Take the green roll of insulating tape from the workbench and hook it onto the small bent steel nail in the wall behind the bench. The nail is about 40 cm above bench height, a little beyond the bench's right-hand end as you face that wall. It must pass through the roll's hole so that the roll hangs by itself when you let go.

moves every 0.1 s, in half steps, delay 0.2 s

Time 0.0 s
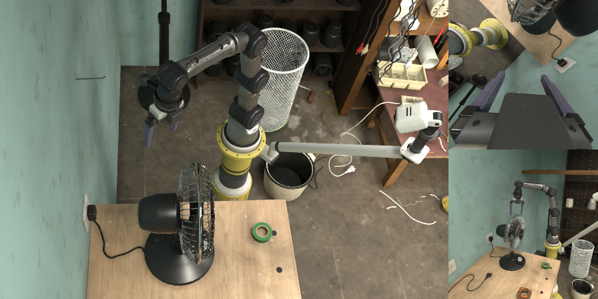C556 R483796453488599501429492431080e539753505

hold
R506504503500506498500
R515510507501512494500
R527516514503522490500
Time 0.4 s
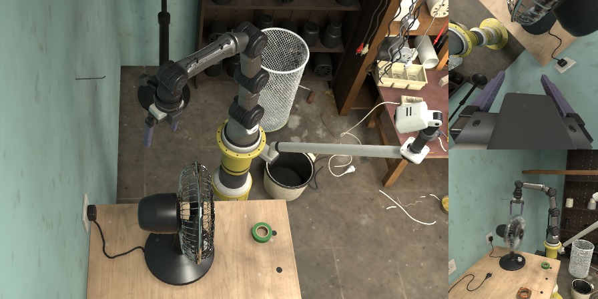C556 R484797453488599501428492431080e539753505

R538522519503534486500
R552528521504542482500
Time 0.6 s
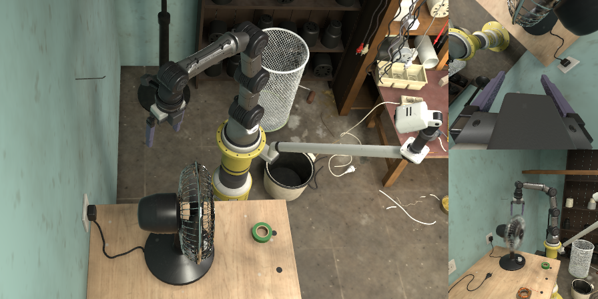C556 R486798454491600502424494435080e539752505

R560532521504548480500
R565532520506550478500
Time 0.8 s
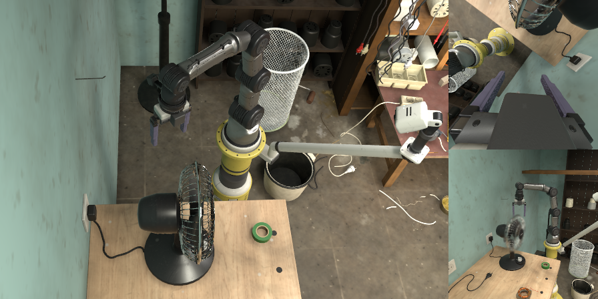C556 R491801457497600504415500447080e541752506

R565530516506552478500
R565530510506552478500
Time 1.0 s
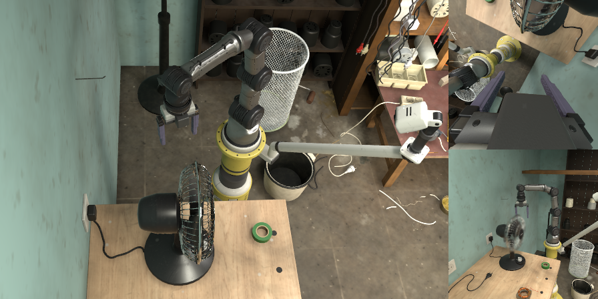C556 R497804459505600505407507464080e542752508

R568530506506552478500
R568528502506552480500
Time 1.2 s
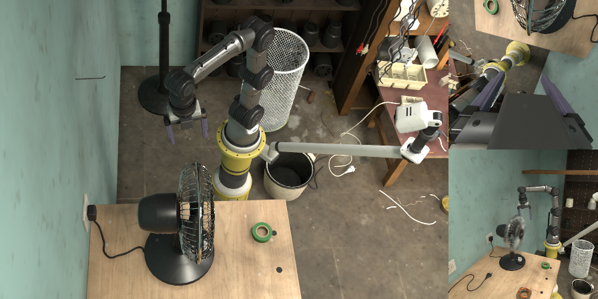C556 R505807460514599505403515483080e544752510

R564526498506552480500
R563526493506554480500
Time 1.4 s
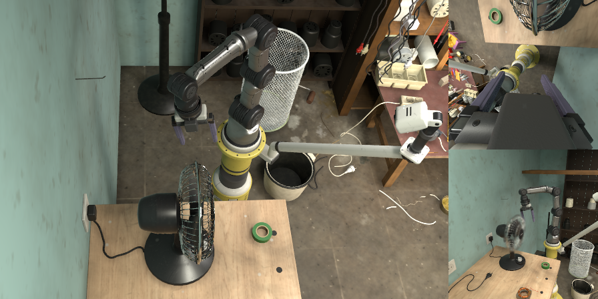C556 R512811461523597504403523503080e546752512

R563526489508554483500
R559524485508554483500
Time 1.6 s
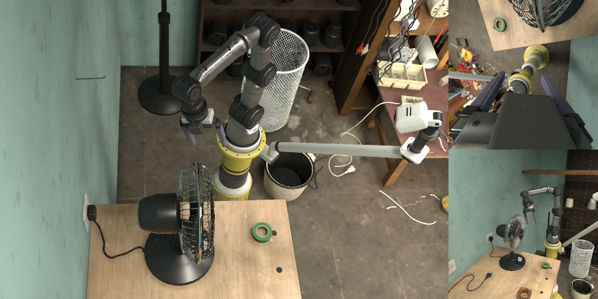C556 R519814460530595501407530522080e548752514

R558524481508554483500
R556522479507552485500
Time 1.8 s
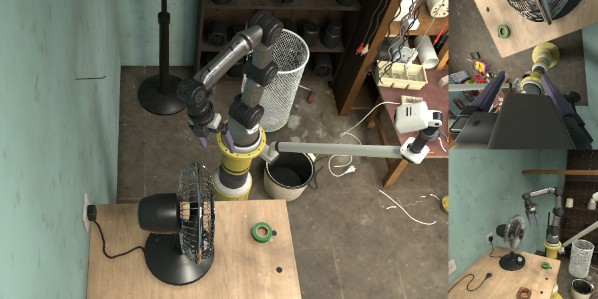C556 R526817459536593497416534541080e550752517

R552522478507552485500
R548522476507554485500
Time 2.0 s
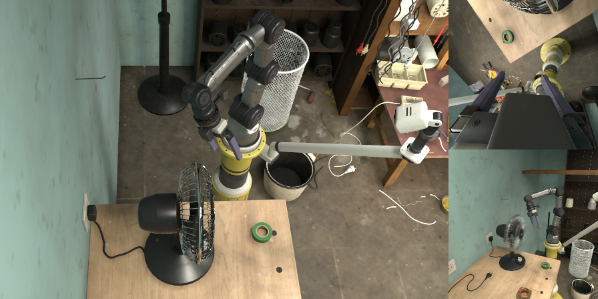C556 R531819457540591493425537555080e551752519

R544522474507554485500
R541524471509554485500
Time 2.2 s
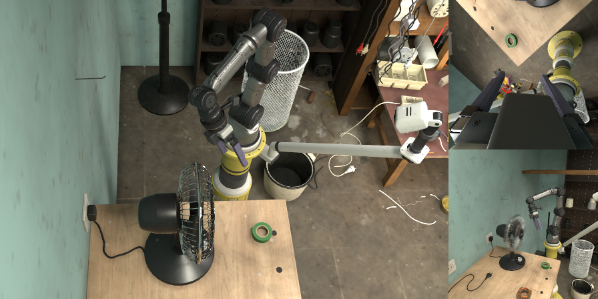C556 R538822454543589486443539573080e553753521

R537526471509554485500
R533526469507554485500
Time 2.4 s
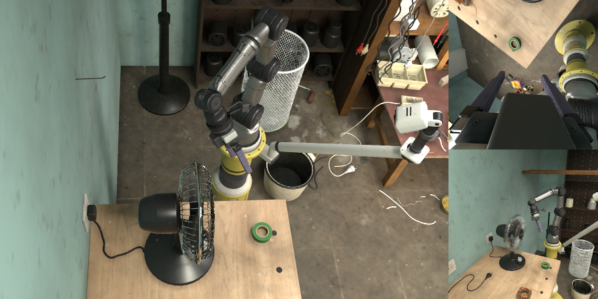C556 R543824451545587479462540583080e554753523

R529526468507554485500
R527530468509554485500
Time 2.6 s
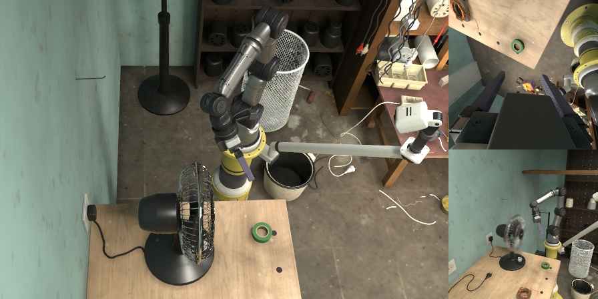C556 R547827448545585473482538591080e555754525

R523532468509554485500
R519534469509554485500
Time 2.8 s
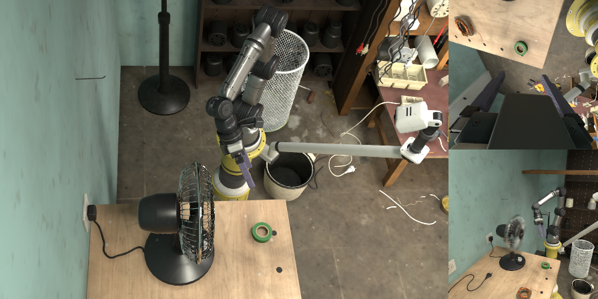C556 R550830445543584467503535593080e555754526

R517538469511552485500
R515542467512552483500
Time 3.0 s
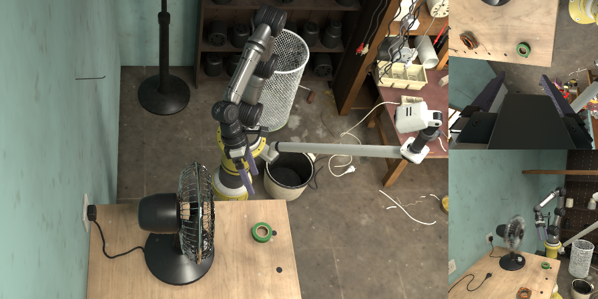C556 R552834441541583461524531592080e554754527

R513546467510554483500
R511552469509554485500
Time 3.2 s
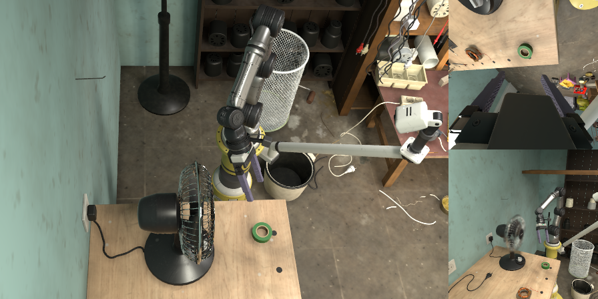C556 R554839438538582457543525587080e553754526

R507556470511554487500
R504558472511552487500
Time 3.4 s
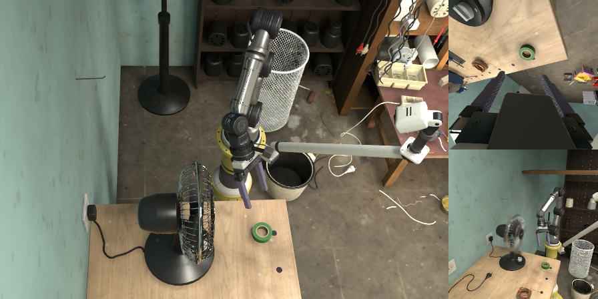C556 R556844434533582453562519576080e552754524

R504560474509550489500
R504556478509546491500
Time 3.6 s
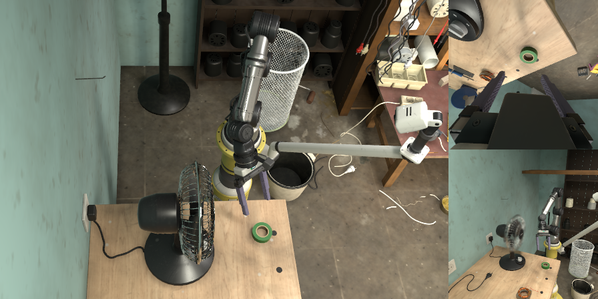C556 R556850431528582451577512563080e550754520

R502550482507540493500
R499542484504534494500
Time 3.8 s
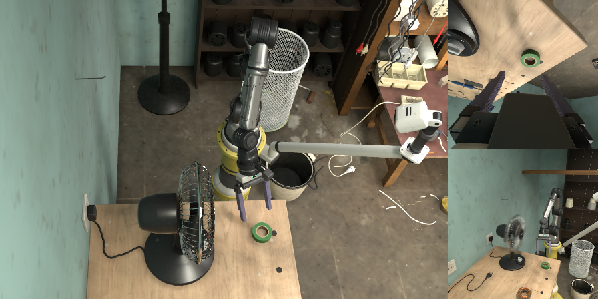C556 R557857428522583449587507548080e549755515

R499534488504526494500
R501526490504520496500
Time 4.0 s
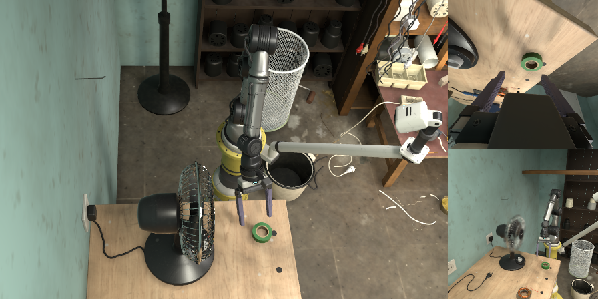C556 R557862426516584448594503535080e549756509

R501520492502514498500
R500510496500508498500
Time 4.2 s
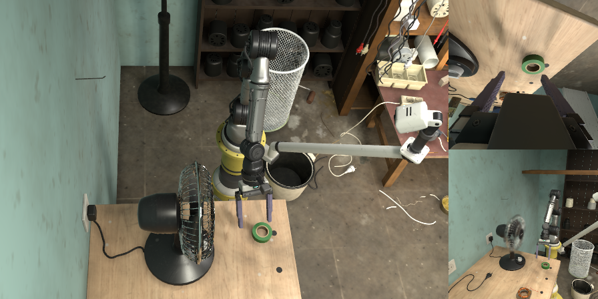C556 R557866425513585449597501526080e549757506

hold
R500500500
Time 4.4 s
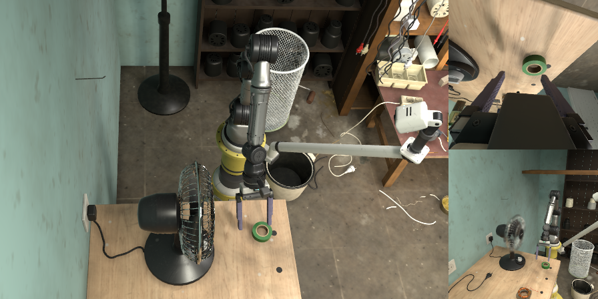C556 R557868424511585449598500522080e549758503

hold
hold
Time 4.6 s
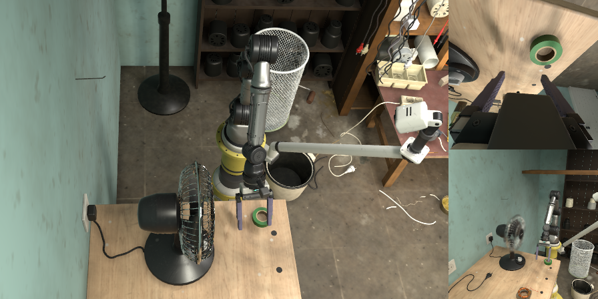C556 R557868424511585448598500521080e549758503

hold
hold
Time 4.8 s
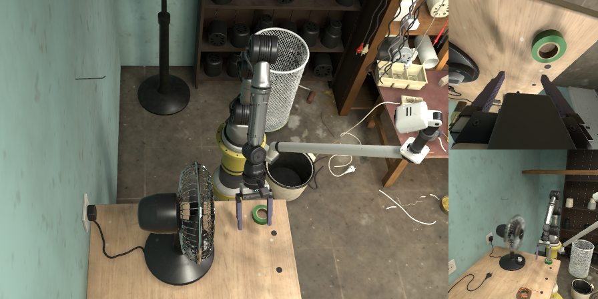C556 R557868424511585448598500521080e549758503

R507494511500498500500
R516492525500494500500
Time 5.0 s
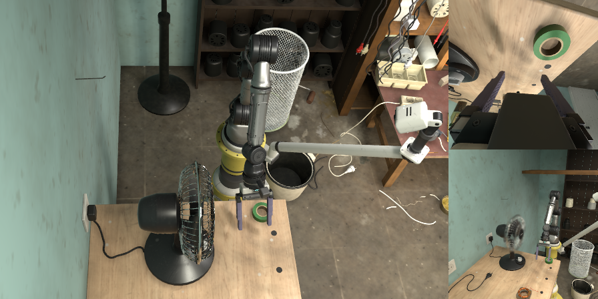C556 R557868424511585448598500521080e549758503

R523500540500492500500
R528512547500492500500
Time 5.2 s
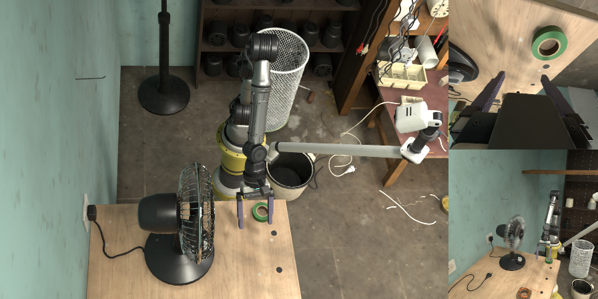C556 R558867426512585448598500522080e549758504

R526522544500492500500
R521528538500492500500
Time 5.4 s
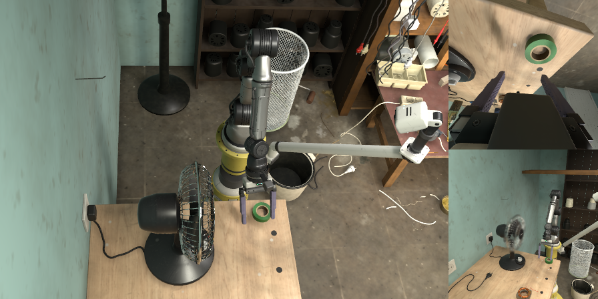C556 R561867431514585449597500525080e549758508

R514532523500494500500
R507532511500496500500
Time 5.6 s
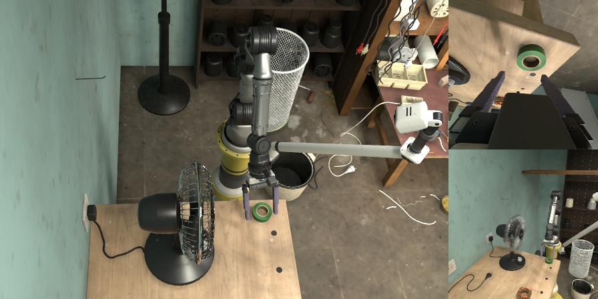C556 R563870435515585449596500528080e549760512

R502526504500496500500
R500516502
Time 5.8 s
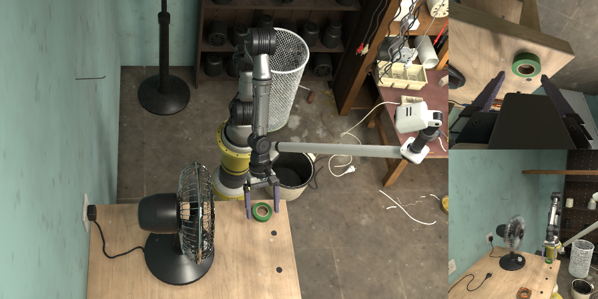C556 R565874437516585449595500530080e549763515

R500508500
hold
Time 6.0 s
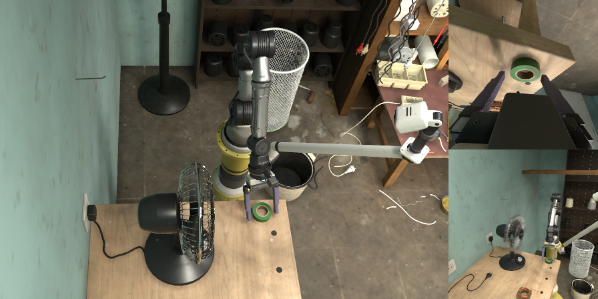C556 R565876438517585449595500531080e549766515

hold
hold
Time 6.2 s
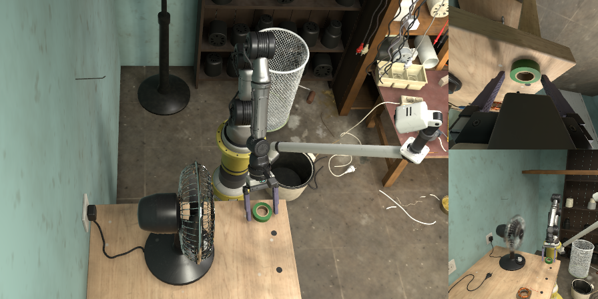C556 R565877438517585449595500531080e549767515

R500500502502500500468
hold
hold
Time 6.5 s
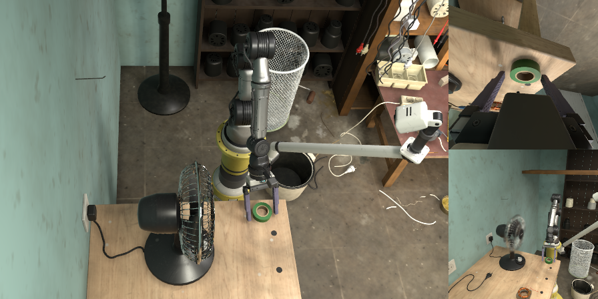C556 R565877438517585450595500531080e549767515

hold
hold
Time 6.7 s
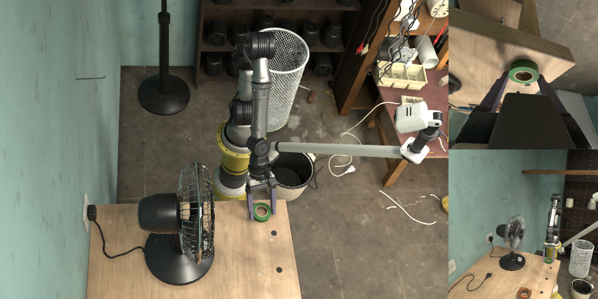C556 R565877438517585450595500531061e549766514

hold
R500494500
R500482502
R497466510
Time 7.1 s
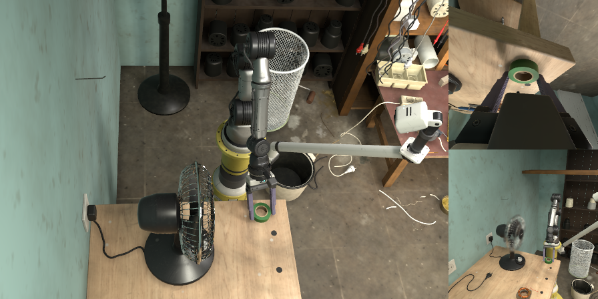C556 R565877438517585450595500531061e549766514

R494452520
R492448525
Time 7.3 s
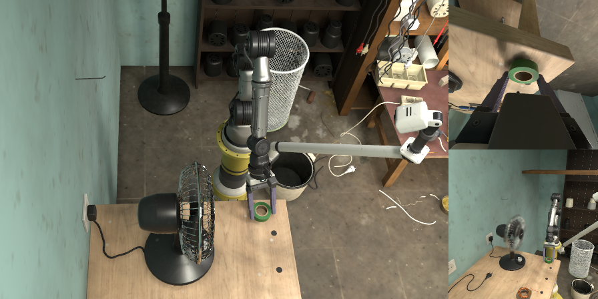C556 R565875438517585450595500531061e549765515

R489454531
R489462529e498478550
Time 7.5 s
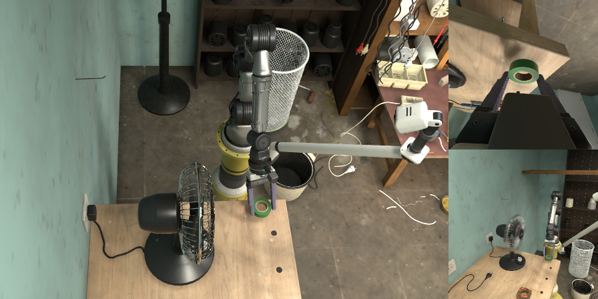C556 R564870440517585450595500531061e549760517

R492470523e498494550
R495482516
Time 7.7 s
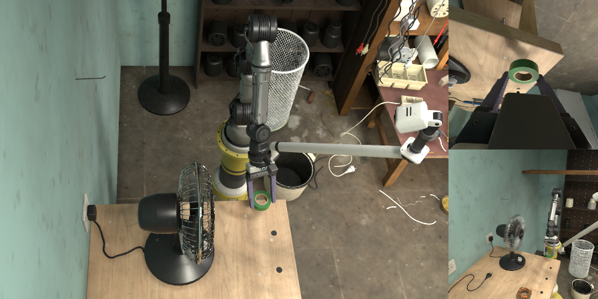C556 R563865444517585450595500531061e548755521

hold
hold
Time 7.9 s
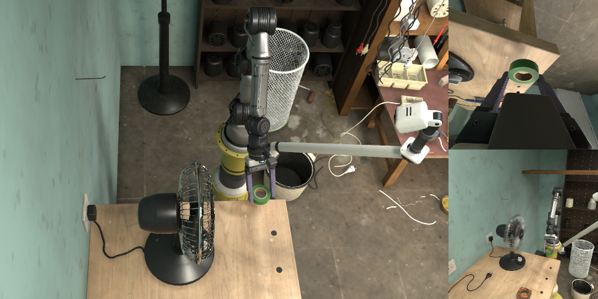C556 R562861446517585450595500531061e548754527

hold
R497484508496494500500
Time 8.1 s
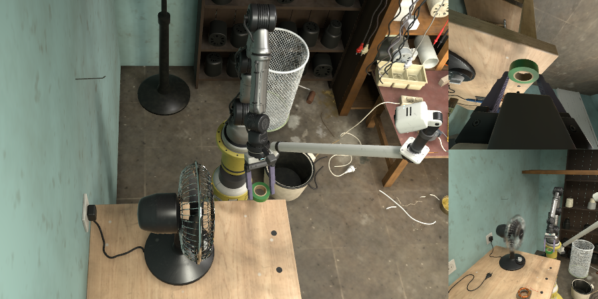C556 R562861447517585450595500531061e548754529

R494464518494488501500
R486442525492480505500e518524594
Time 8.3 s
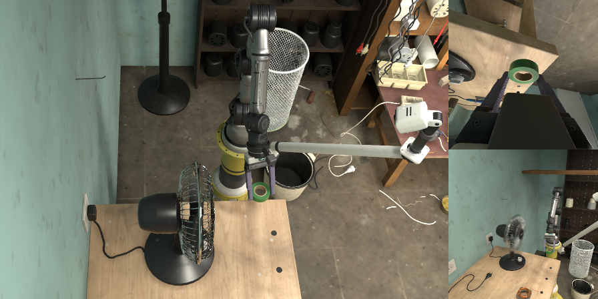C556 R562861447517585450595500531061e548754529

R476426528489476511500e537540610
R459412531488474521500e555550607
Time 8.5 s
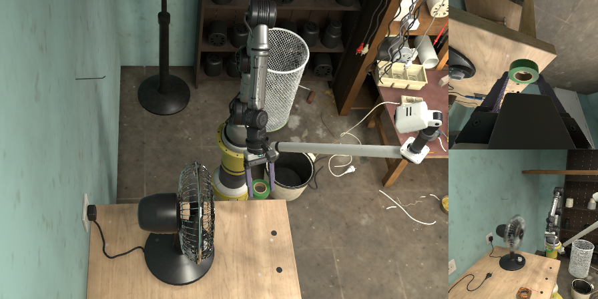C556 R561857449519584449594501535061e549755535

R443406533489474531500e571550584
R425412534494476542500
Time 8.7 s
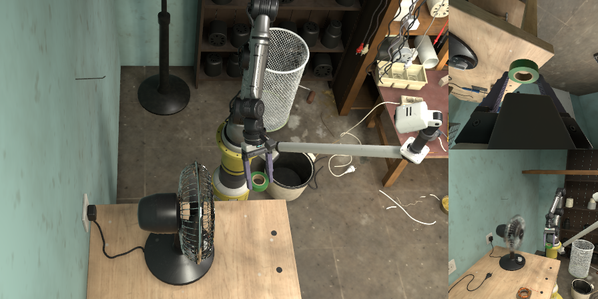C556 R559849452520582447590506544061e552759548

R411420532500480548500
R403430530508482551500
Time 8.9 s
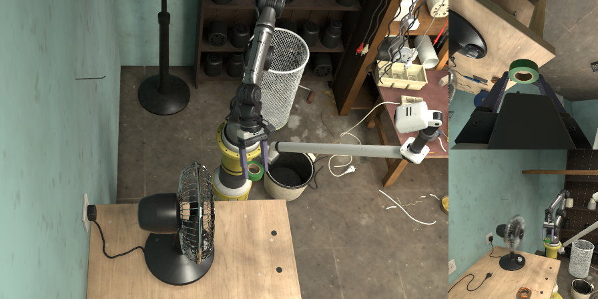C556 R553838456517582445584518552061e560765557

R397438527511484553500
R393444527515484554500
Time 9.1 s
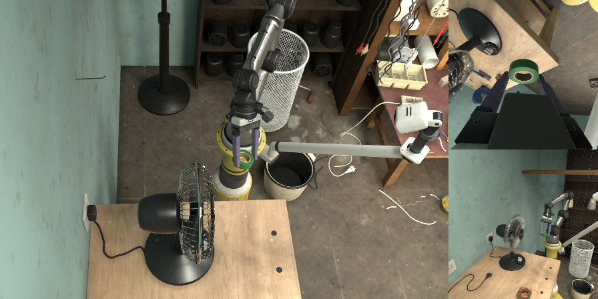C556 R543830459506584446575532558061e569767560

R389446525518486552500
R386446524522486550500
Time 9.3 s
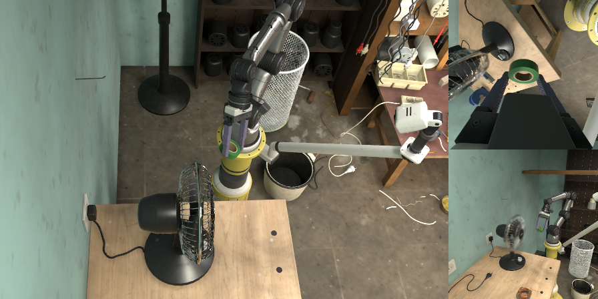C556 R533823463493586449564543564061e574767558

R384444524524486550500
R384440524524488550500
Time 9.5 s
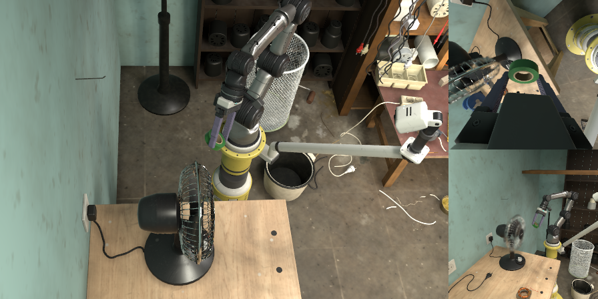C556 R521817466479586454551550570061e577766554

R386436522526488548500
R386434522528488547500
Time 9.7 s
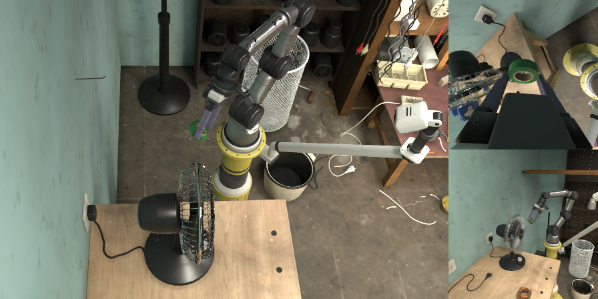C556 R508811469466585460538551577061e578764548

R388432522526490544500
R394434523526490542500
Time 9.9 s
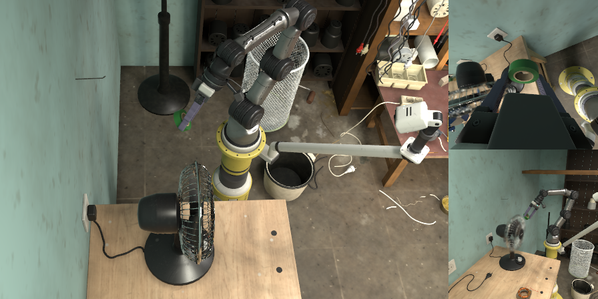C556 R496804472453581466525549583061e578762544

R402436520527490540500
R414444515525492534500
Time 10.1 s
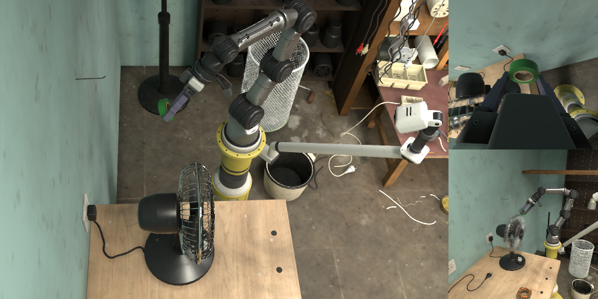C556 R484797475441576472514544589061e576760539

R427450512522492530500
R441460511518494524500
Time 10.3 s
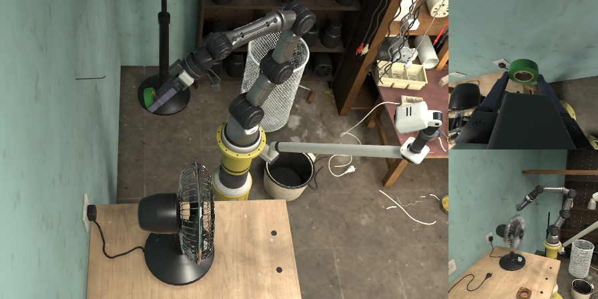C556 R474789477431569477505536593061e575758535

R453468508514496519500
R467476505509496515500
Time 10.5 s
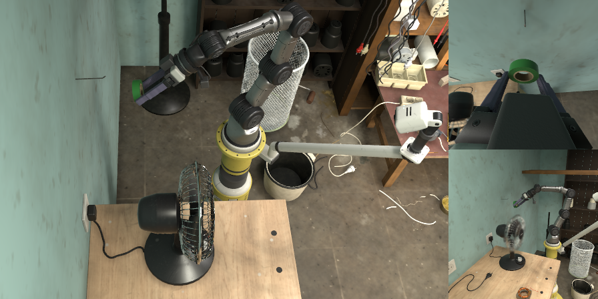C556 R466784479425563481499528596061e572757532

R478484504505498508500
R490492503504500504500
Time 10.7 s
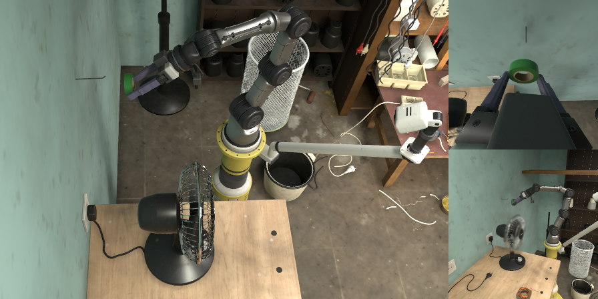C556 R460780480420558483496522597061e571756530

hold
R500500498
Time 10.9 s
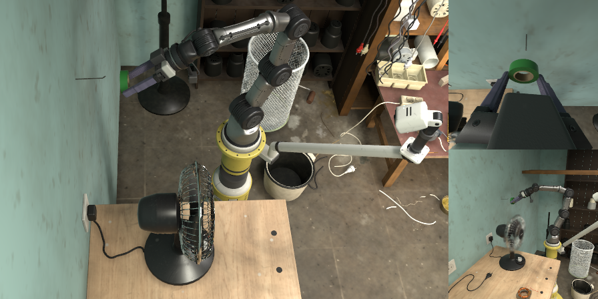C556 R458778480419556483494520598061e570756529

hold
R498498500
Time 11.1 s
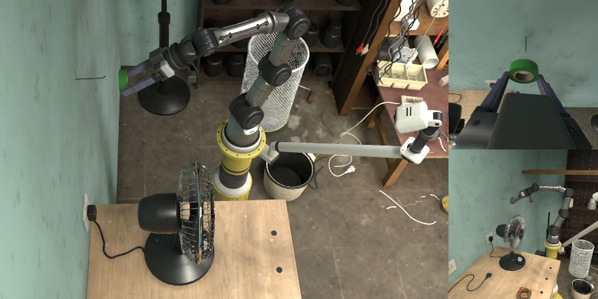C556 R458778481418555484494519598061e570756529

R482492502
R463486505500500502500
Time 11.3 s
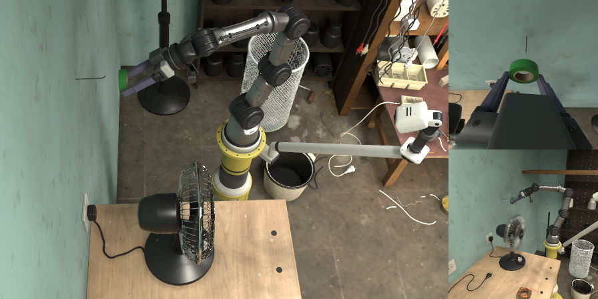C556 R457778480418555484494519598061e570756529

R454488502
R454492500
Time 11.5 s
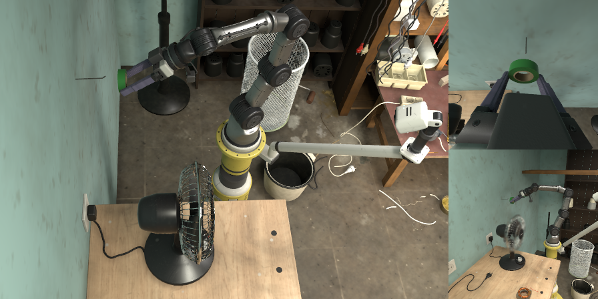C556 R456777481418555484494519598061e569755527

R456496498
R458500498502498502500
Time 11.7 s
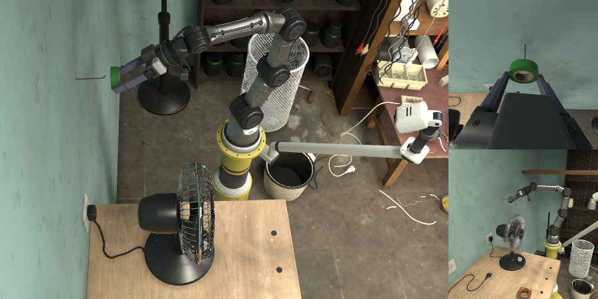C556 R451776481418555484494519598061e566754524

R460502497
R462504497
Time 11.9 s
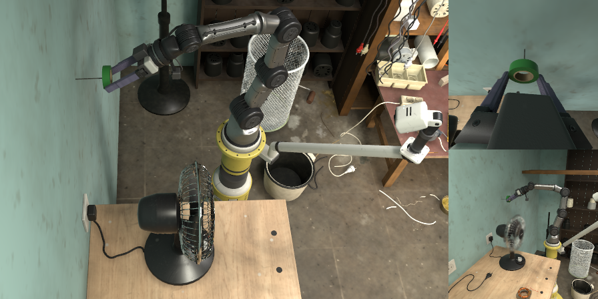C556 R446775481418555484494519598061e562753522

R470512497
R480518498
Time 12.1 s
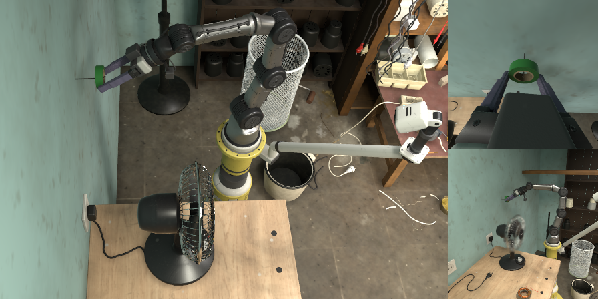C556 R442776480418554484493518598061e559753520

R490518499
R496516500
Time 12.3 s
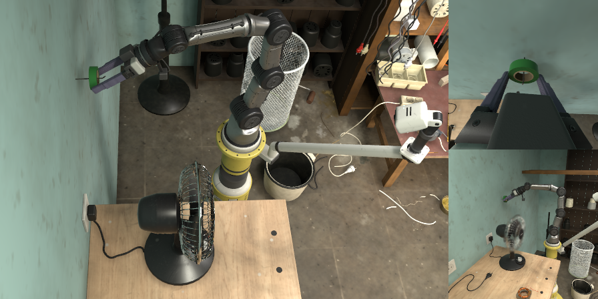C556 R438777480418554484493518598061e556753519

R500512500
R500508500
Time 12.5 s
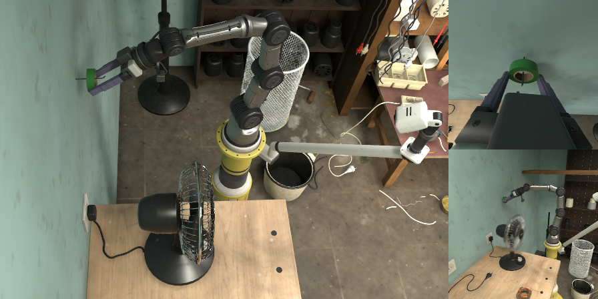C556 R437779480418554484493518598061e555753518

R500504500
hold
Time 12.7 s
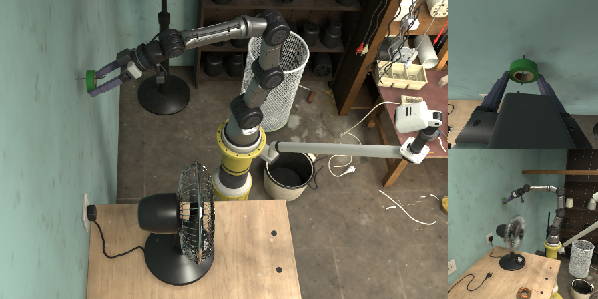C556 R437780480418554484493518598061e555753518

hold
R500504500500500498519
hold
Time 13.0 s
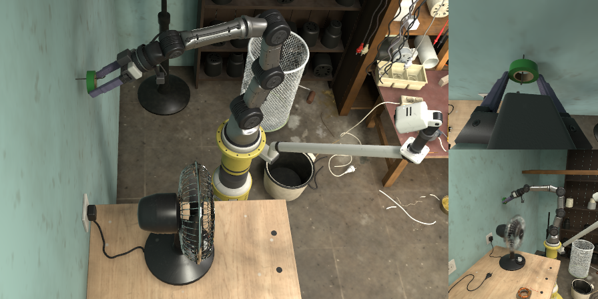C556 R437781480417554484493518598061e556753518

hold
hold
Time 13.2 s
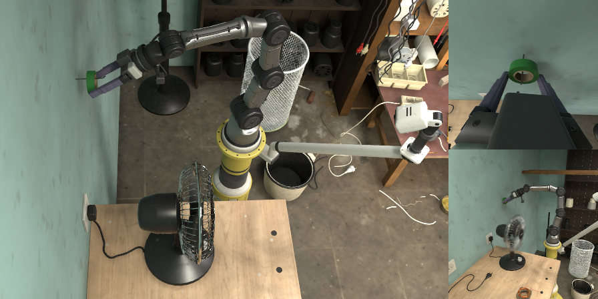C556 R437781480418555484493518598071e556753518

R508496501
R522492502
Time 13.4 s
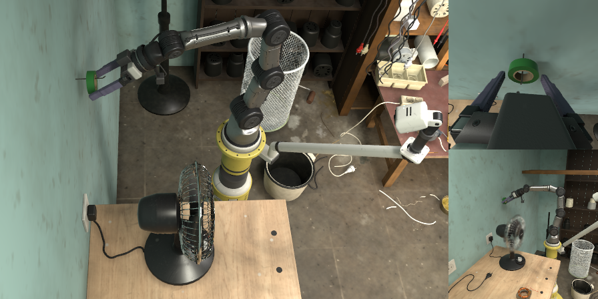C556 R437781480418555484493518598080e555753518

R540486505
R558480507
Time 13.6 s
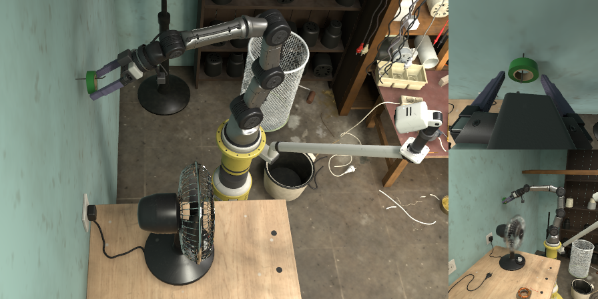C556 R438781480418555484493518598080e556753518

R570476506
R572476504
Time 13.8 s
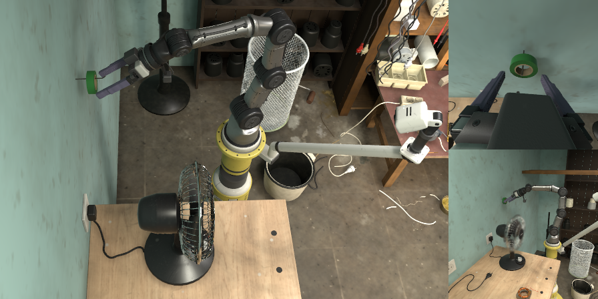C556 R443779481418555484493518598080e559753520

R568480506
R558482505
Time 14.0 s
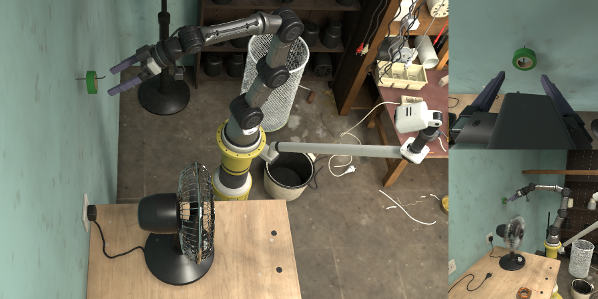C556 R451776481418554484493518598080e565754523

R544486504
R532490501
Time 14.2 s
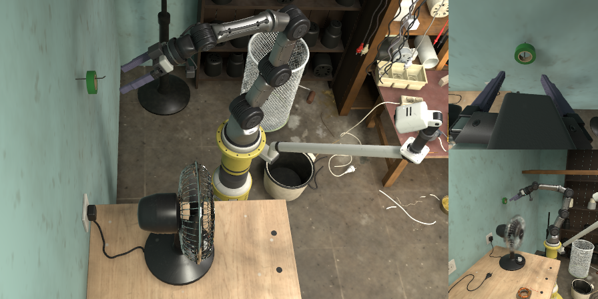C556 R458774482418554484493518598080e570755528

R518494500
R508498501
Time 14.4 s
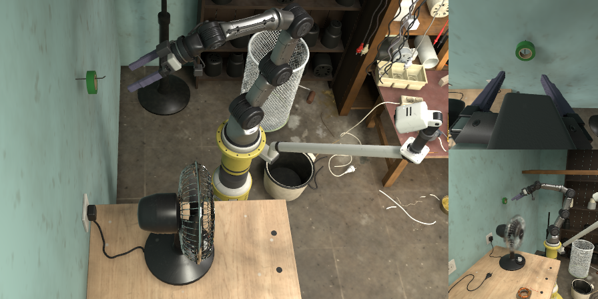C556 R462773482418554484493518598080e573756531

hold
hold
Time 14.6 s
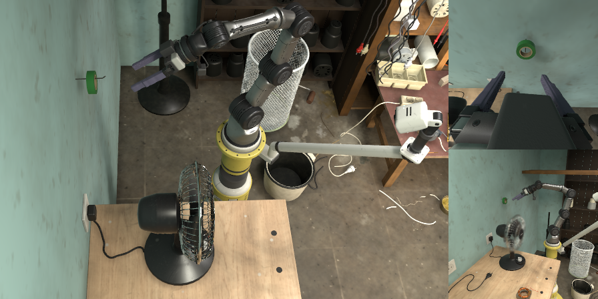C556 R464772482418555484493518598080e574757532

hold
hold
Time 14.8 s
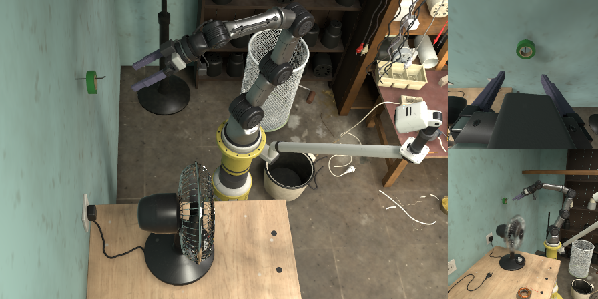C556 R464772482418555484493518598080e574757533

hold
hold
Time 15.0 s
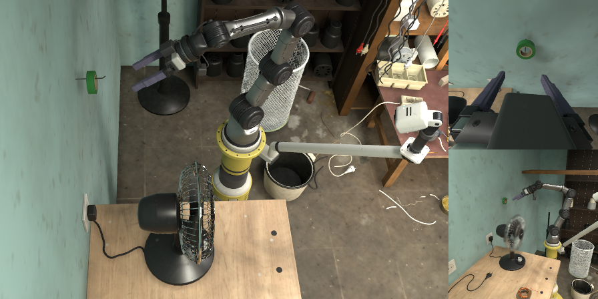C556 R464772482418555484493518598080e574757532

hold
hold
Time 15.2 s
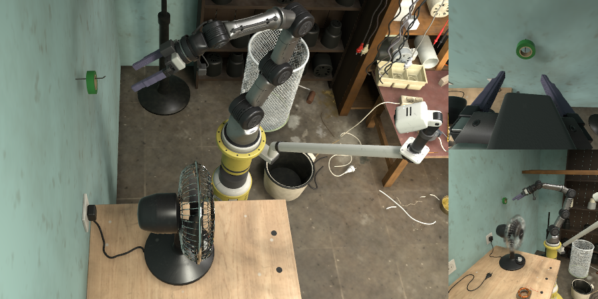C556 R464772482418555484493518598080e574757532

hold
hold
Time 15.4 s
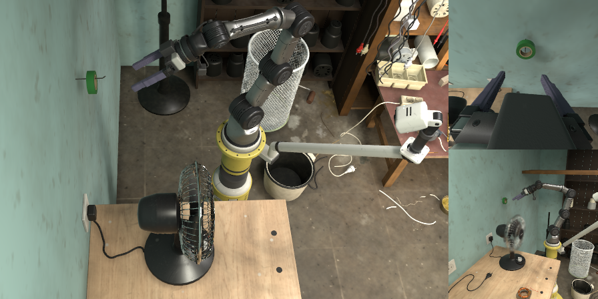C556 R464772482418555484493518598080e574757532

done
